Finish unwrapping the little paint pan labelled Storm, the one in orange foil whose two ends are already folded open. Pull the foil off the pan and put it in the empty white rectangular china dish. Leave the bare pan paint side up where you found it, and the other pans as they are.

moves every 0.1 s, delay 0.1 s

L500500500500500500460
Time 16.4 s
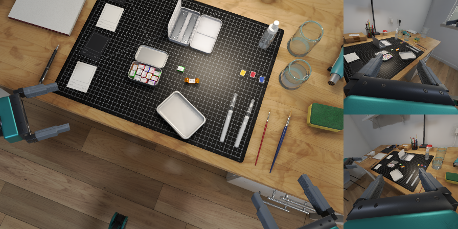C575 R550658255466532589594508533094e577677143 L434679302591522534534503406094e370706222

L504501501500500501460
L510502504500501502460
L520504509500501503460
L531507514500501505466
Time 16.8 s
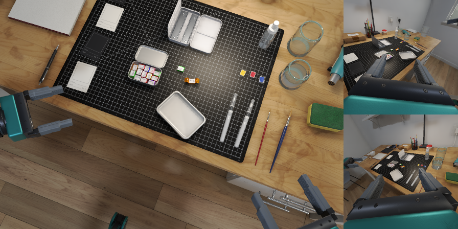C575 R550658255466532589594508533094e577677143 L439680304591524533533504406065e372706225

L539509517500502507500
L544510519500503508500
L546511520500502509500
L546511520500502509500
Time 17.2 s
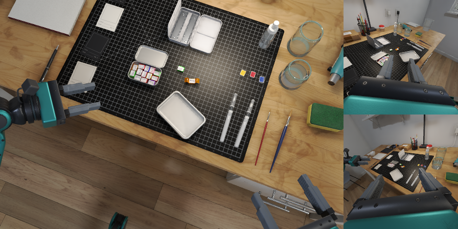C575 R550658255466532589594508533094e577677143 L457685312589535530529507405040e380703239

L546510520499502509500
L546510520499502509500
L546511519500503508500
L546511519500503508500
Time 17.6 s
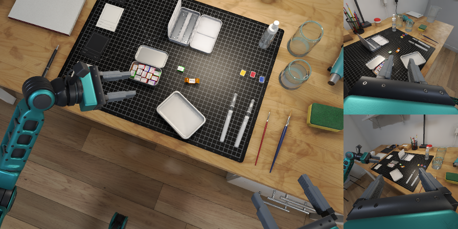C575 R550658255466532589594508533094e577677142 L478689321585547526524510403040e395698252

L546512520500502508500
L546514520500502509500
L544518518500502509500
L542523517500502508500
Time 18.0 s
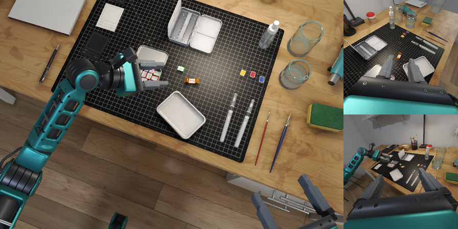C575 R550658255466532589594508533094e577677142 L498696329579558522519512403040e413688261

L535528514500502508500
L525531509500502507500
L516527505500501505500
L508519503500500503500
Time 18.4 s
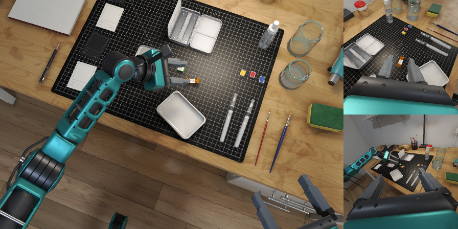C575 R550658255466532589594508533094e577677142 L509708334573565520514513402040e426681264

L503511501
L501505500
L501503500
L501501500
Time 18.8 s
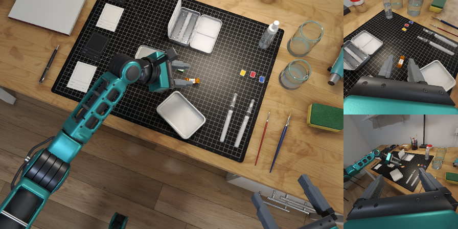C575 R550658255466532589594508533094e577677142 L510711334572566520514514402040e428680264

hold
hold
L501501500500501500495
L504505500
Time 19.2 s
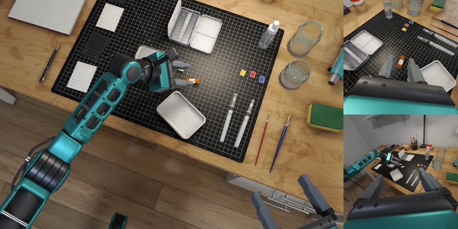C575 R550658255466532588594508534094e577677143 L510711334573566519514514402040e428680264

L507510500500501500495
L510518501500501500495
L512523502500502500495
L510519501
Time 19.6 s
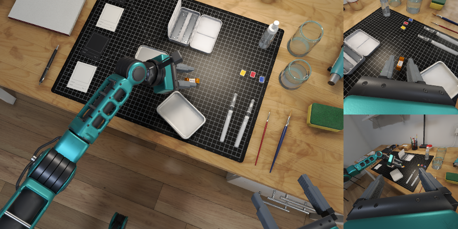C575 R550658255466532589594508533094e577677143 L515718335573566518512513402030e434676263

L505512500
L501507501
L501503501
hold
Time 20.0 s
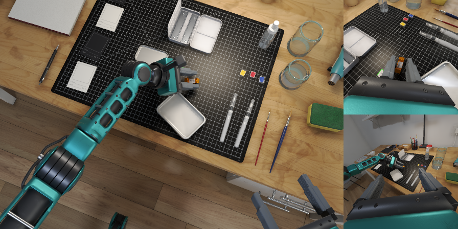C575 R550658255466532589594508533094e577677142 L516722335573566518511514402030e438672263

L500500500500500500497
hold
hold
L500500500500500500495
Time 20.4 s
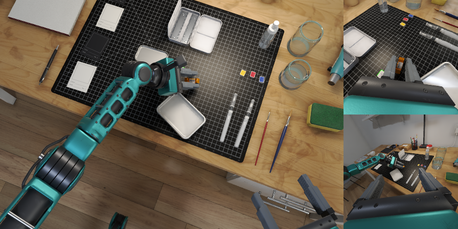C575 R550658255466532588594508533094e577677142 L516722335573566518511514402027e438672263

hold
L500500500500500500495
hold
L500500500500500500495
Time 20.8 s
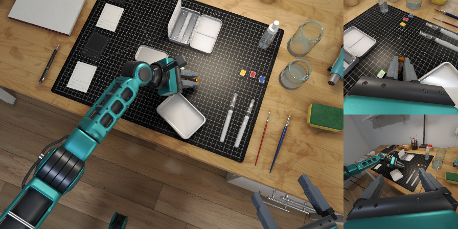C575 R550658255466532588594508533094e577677143 L516722335573566518511514402017e438672263

hold
L499501500500500501495
hold
L500501500500500500495
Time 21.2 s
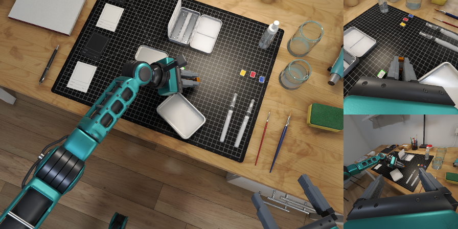C575 R550658255466532589594508533094e577677143 L516722335573566518511514402015e438672264

hold
hold
R498502506501499500460 L498495499
R496505513504499500460 L496487498499499499500
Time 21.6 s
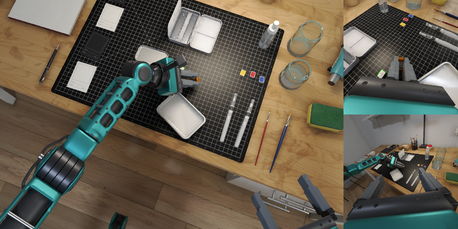C575 R549658256465531588594507534094e577677143 L516721335573566518511514402015e437674263

R493508523507498499460 L496476497494497496500
R490511532509497498460 L497468495489496493500
R487514539512497498468 L499463493487495491500
R485516543513496499500 L501461491486495491500
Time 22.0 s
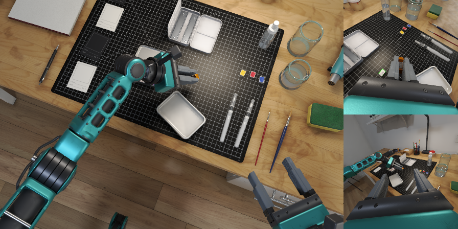C575 R545663269462520591592501538060e575685153 L514708333578561514518499402015e431678264

R485516544513496499500 L505459489486495490500
R485516544513496498500 L507459489486494490500e496500503
R484515544513496498500 L508460489485494490500
R484514544513496498500 L509460488485495490500
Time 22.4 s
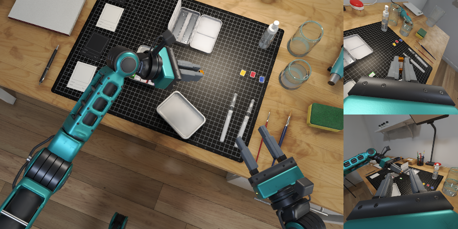C575 R538670288456503590589491544046e565696171 L517690328585552509525475406015e429678264

R483513544513496498500 L511460488486495490500
R483510543513497498500 L511461488486494491500
R483506538511497499500 L510464489487494492500
R484502531509497499500 L509469491489496492500
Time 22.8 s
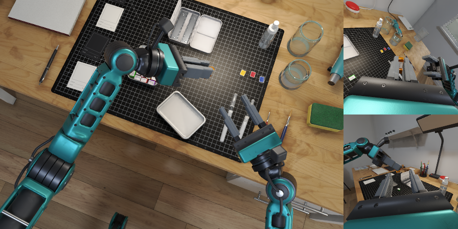C575 R531674307451488586586480546046e550702189 L521673323591541507528452417015e432678263

R488499522 L506478493492497494500
R493498513502500500500 L503488496495498497500
R497499506 L502494498498499498500
L501497500
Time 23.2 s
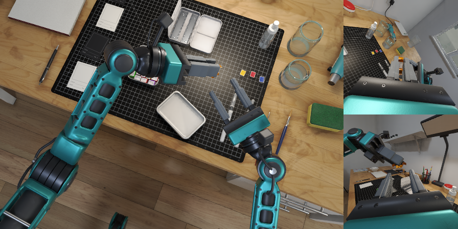C575 R527674313450483585586477546046e545702196 L523667321593536506527444422015e433678263

hold
hold
R500500500 L500500500
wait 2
R497498506500500500497
R493497512
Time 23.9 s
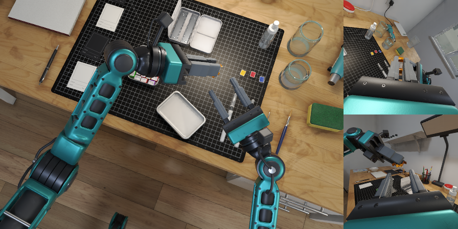C575 R527674314450484585586477546046e544701197 L523666321593536506527444422015e433678263

R491497513500500499497 L500500500
R493498511500500499497
R496498507500500500497
R498500504500500500497
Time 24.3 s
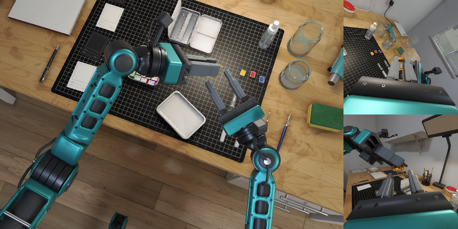C575 R524673319450484585585477546038e543699201 L523666321593536506527444422015e433678263

R499500501500500500497
R500500500500500500497
R500500500500500500497
R500500500500500500497
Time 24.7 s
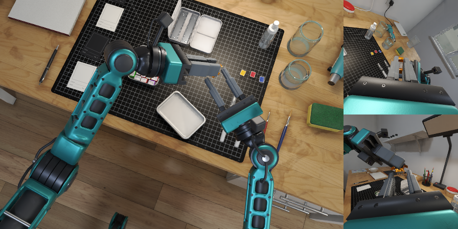C575 R523672319450484585585477546032e542699202 L523666321593536506527444422015e433678263

R500500500500500500497
R500500500500500500497
R500500500500500500497
R500500500500500500497
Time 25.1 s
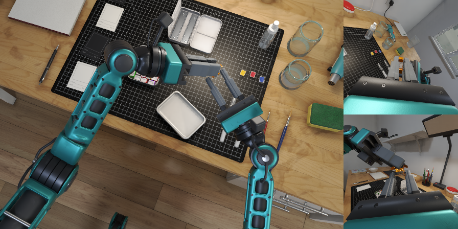C575 R523672319450484585585477546026e542699202 L523666321593536506527444422015e433678263

R500500500500500500497
R500500500500500500497
R500500500500500500497
R500500500500500500497
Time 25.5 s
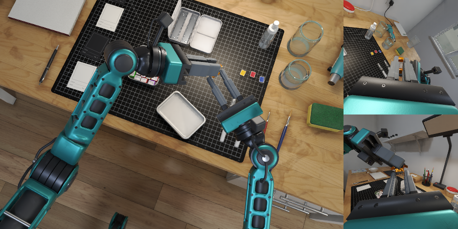C575 R523672319450484585585477546020e542699202 L523666321593536506527444422015e433678263

R500500500500500500497
R500500500500500500497
R500500500500501500497
hold
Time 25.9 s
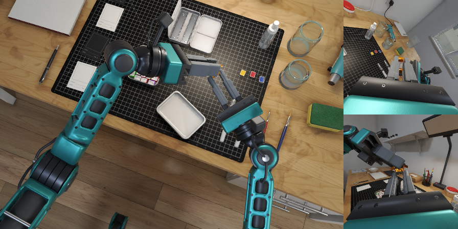C575 R523672319450484585586477546017e542699202 L523666321593535506527444422015e433678263

R500500500500500500497
hold
hold
L499498501
L498497502
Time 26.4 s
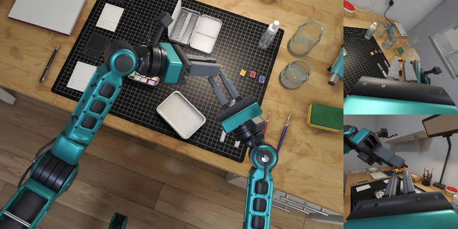C575 R523672319450484585586477546017e542699202 L523666321593536506527444422015e433678263

L496494503
L495492504
L495491505
L495491505
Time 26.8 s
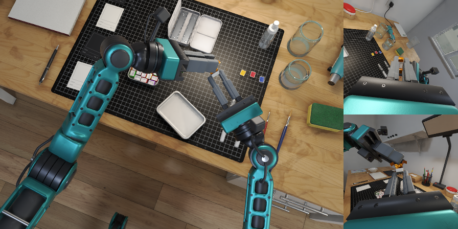C575 R523672319450484585586477546017e542699202 L521663322593536506527444422015e433675264

L496493504
L498496502
hold
hold
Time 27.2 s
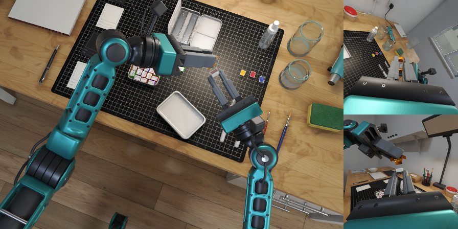C575 R523672319450484585586477546017e542699202 L520661324593536506527444422015e432674265

L500500500
hold
L499499501
L496495504501499502500
L493493505503498504500e500495502
L486506498505497507500e506512491
L479523490507496510500e507530481
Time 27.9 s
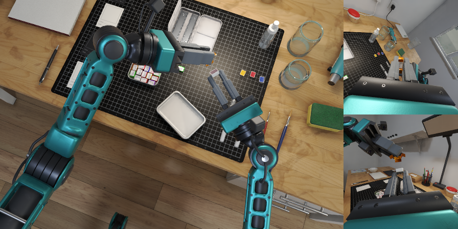C575 R523672319450484585586477546017e542699202 L518659325592539509531448420015e433675264

L479539485509494512500e503539475
L483547481510494513500e498541471
L487551478510494514500e496540469
L489552478510494514500e501537463
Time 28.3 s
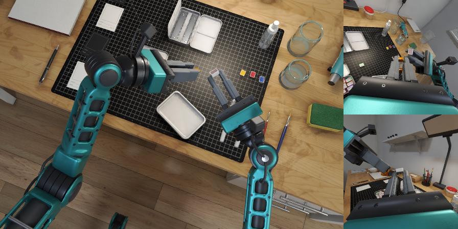C575 R523672319450484585586477546017e542699202 L509676318582553523546466418015e433692252

L490551479509494513500e507533457
L490551481509494513500e501528460
L492549486509495513500
L496543492508496511500
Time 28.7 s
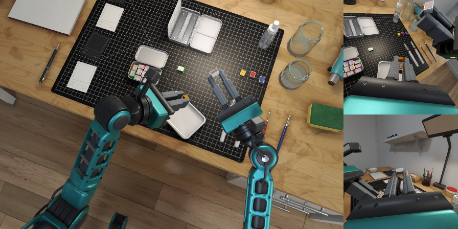C575 R523672319450484585586477546017e542699202 L505699309567563539558488419015e433705235

L500531497505497507500
L502519500503498504500e502504490
L502509501e507501492
L501504501e507500494
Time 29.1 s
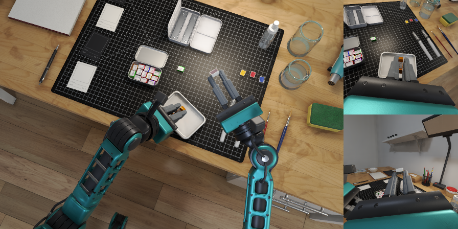C575 R523672319450484585586477546017e542699202 L505711308559567546562500421015e433708230

Le504500496
hold
hold
L500505501
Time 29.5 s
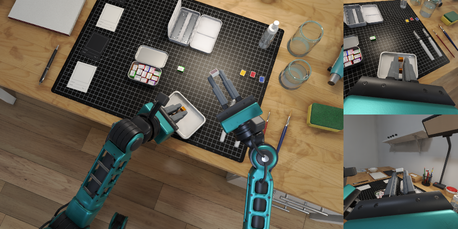C575 R523672319450484585586477546017e542699202 L505711308559566546562500421015e434708229

L502510502
L504517503
L505520504
L503516503
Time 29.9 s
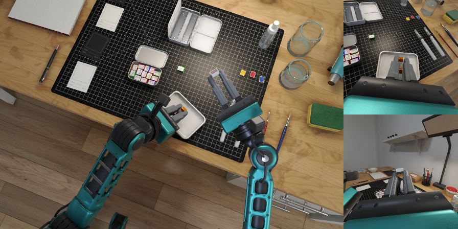C575 R523672319450484585586477546017e542699202 L506717309559567546562500421015e434708228

L502509501
L501504500
L501502501500500500517
hold
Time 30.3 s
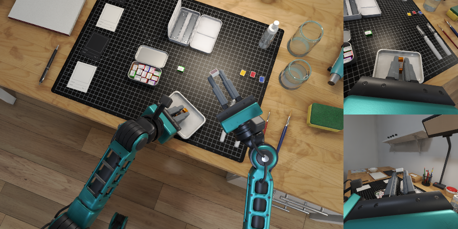C575 R523672319450484585586477546017e542699202 L507721310559567546562500421015e434708228

hold
hold
hold
hold
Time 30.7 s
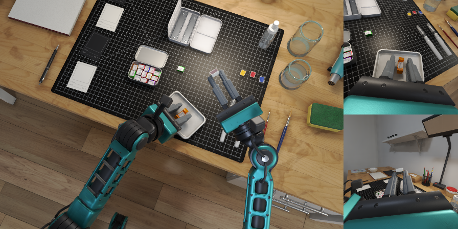C575 R523672319450484585586477546017e542699202 L507721310559567546562500421032e434708228

L498493498
L497484497
L496471497498501497500e500497507
L496460498495503493500e501494514
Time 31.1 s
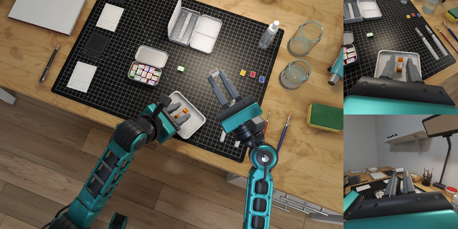C575 R523672319450484585586477546017e542699202 L506714309560566545561498421032e434708229

R500500500 L498452502492505490500e506488520
L502448507491506489500e511481525
L506448512491506488500e513475529
L508450515491505488500e513472530
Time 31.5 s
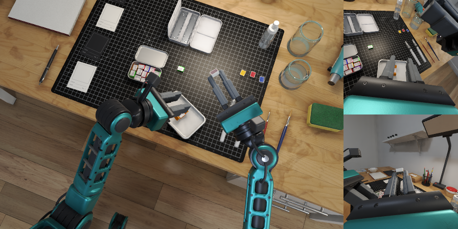C575 R523672319450484585586477546017e542699202 L506692312574560531553478418032e438700240

L509450518491505488500
L511451520491506488500
L512451521491506489500
L514453520492505489500
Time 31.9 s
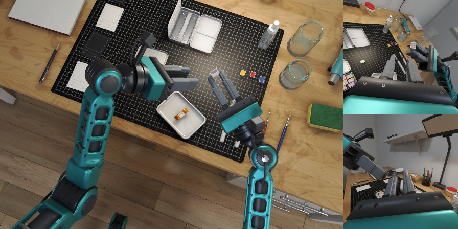C575 R523672319450484585586477546017e542699202 L511670320586549517540458418032e443684253

L518463515493504489500
L520476510493504490500
L516492503495502494500
L509504497497501496500
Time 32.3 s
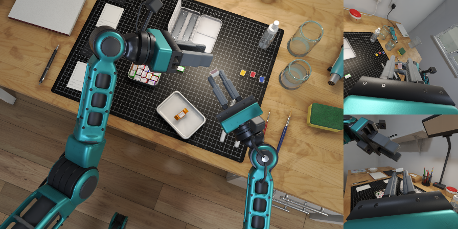C575 R523672319450484585586477546017e542699202 L519659325592538507528445421032e446671259

L504507496
L501504499
hold
hold
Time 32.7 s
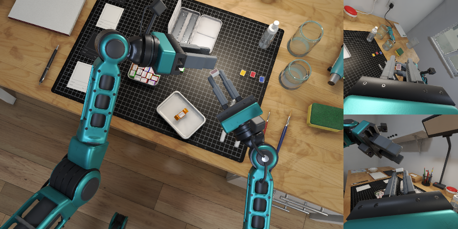C575 R523672319450484585586477546017e542699202 L520660324593536506527444422032e447673258

hold
L504506497500500500496
L507512494
L508514493
L506512494
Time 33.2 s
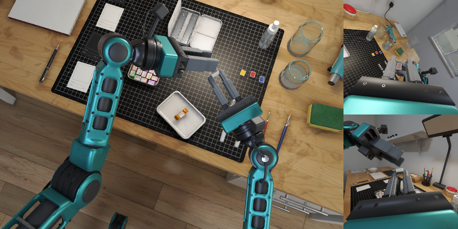C575 R523672319450484585586477546017e542699202 L522664322593536506527444422028e448676256

L504508496
L502503498
hold
L500501500
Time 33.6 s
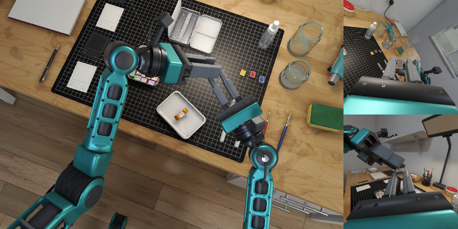C575 R523672319450484585586477546017e542699202 L523666320593536506527444422028e448677254

L500501500500500500496
hold
hold
L500500500500500500496
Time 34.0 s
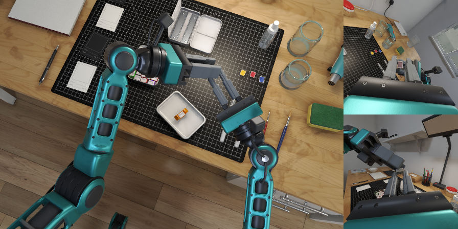C575 R523672319450484585586477546017e542699202 L523667320593536506527444422024e448677254

hold
L500500500500500500496
hold
L500500500500500500496
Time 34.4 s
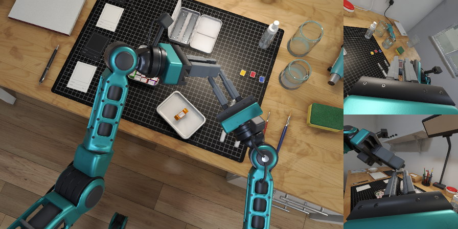C575 R523672319450484585586477546017e542699202 L523667320593536506527444422016e448677254

hold
L500500500500500500496
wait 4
R500500500500500500515
hold
hold
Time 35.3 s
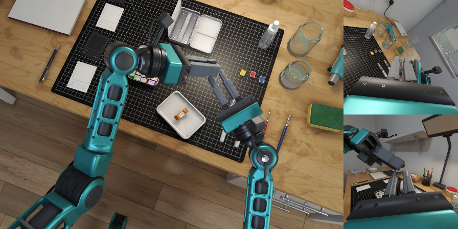C575 R523672319450484585586477546020e542699202 L523667320593536506527444422013e448677254

hold
hold
hold
R502501496
R506502491
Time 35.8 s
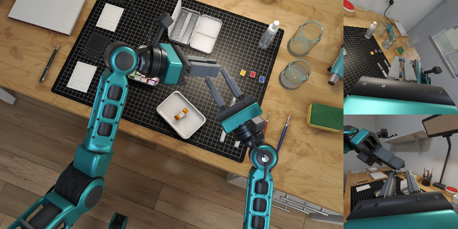C575 R523672319450484585586477546032e543700201 L523667320593536506527444422013e448677254

R512503481 L499503501
R518506469 L497509503501500500500
R522508462500500500540e510513466 L495518506504502503500
R522507462500500500540 L493526509509504506500
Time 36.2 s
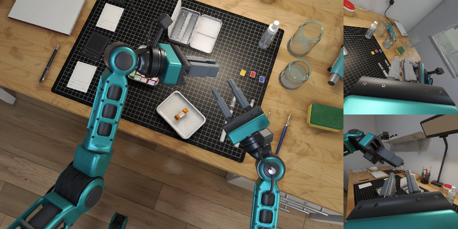C575 R529675309450484585586477546032e547704190 L522670321593536506527445421013e447678255

R517506469500499500540 L490532511513505508500
R512504479500499500540 L489537511514506510500
R507502488500500500540 L489538512515506510500
R503501495501500500533 L490537512515506510500
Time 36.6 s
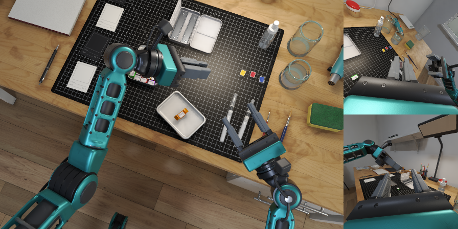C575 R536677297450484585586477546065e550706180 L518684326588547506525465410013e442679257

R501500498 L491539511515506510500
L492539511515506510500
L494539510515506510500
L496538510515506510500
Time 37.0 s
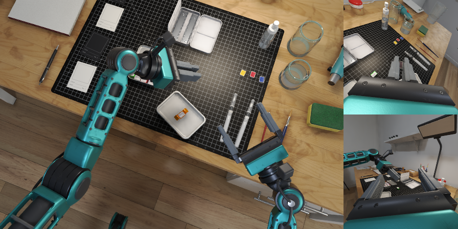C575 R537677296450484585586476546094e550706180 L515701331581558511520490402013e439679259

L499537509514505509500
L502535506512505508500
L504529504509503506500
L504520503504501503500
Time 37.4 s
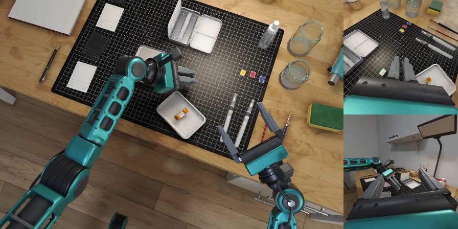C575 R537677296450484585586476546094e550706180 L515718334574566516511511401013e440677260

L503512501
L502506500
L501502500500500500515
hold
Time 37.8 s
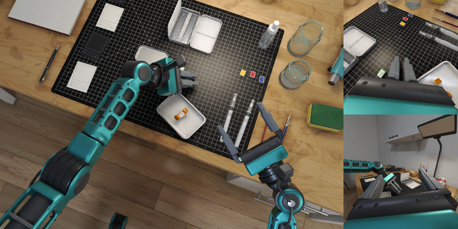C575 R537677296450484585586476546094e550706180 L516722335573566517511514402013e441673261

L500500500
hold
hold
hold
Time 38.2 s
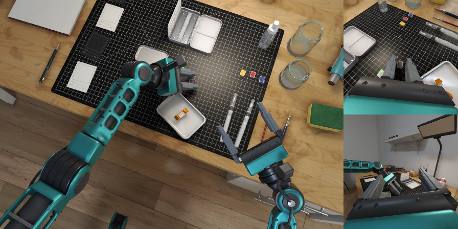C575 R537677296450484585586476546094e550706180 L516722335573566517511514402028e441673261

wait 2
L498493500
L495484499
L491470497
L488459497500500500540
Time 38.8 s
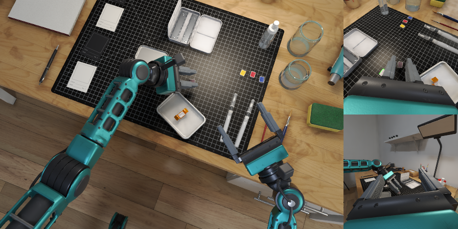C575 R537677296450484585586476546094e550706180 L514715334573566517511514402028e439679259

L487455497500500500540e491507501
L488458496500500500540
L491469497500500500540
R501500500 L495481498499500500540
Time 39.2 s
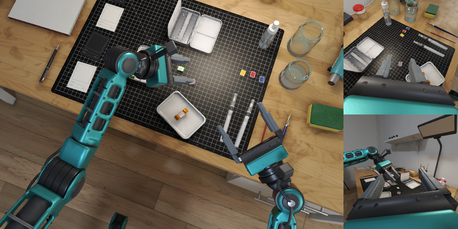C575 R537677296450484585586476546094e550706180 L509698333573566518511514402055e436681260

L498490500499501500539
L499495500
hold
hold
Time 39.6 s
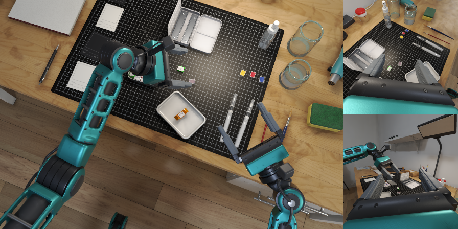C575 R537677296450484585586476546094e550706180 L508695332573567517511513401091e436680260

hold
hold
hold
hold
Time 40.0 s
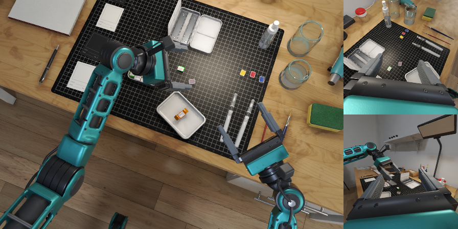C575 R537677296450484585586476546094e550706180 L508695332573567517511513401094e436680260

hold
hold
hold
hold
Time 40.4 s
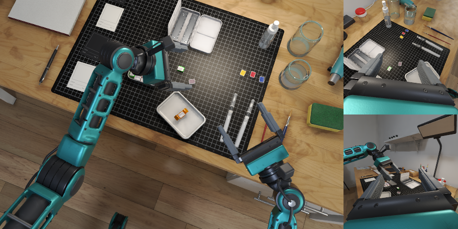C575 R537677296450484585586476546094e550706180 L508695332573567517511513401094e436680260

done
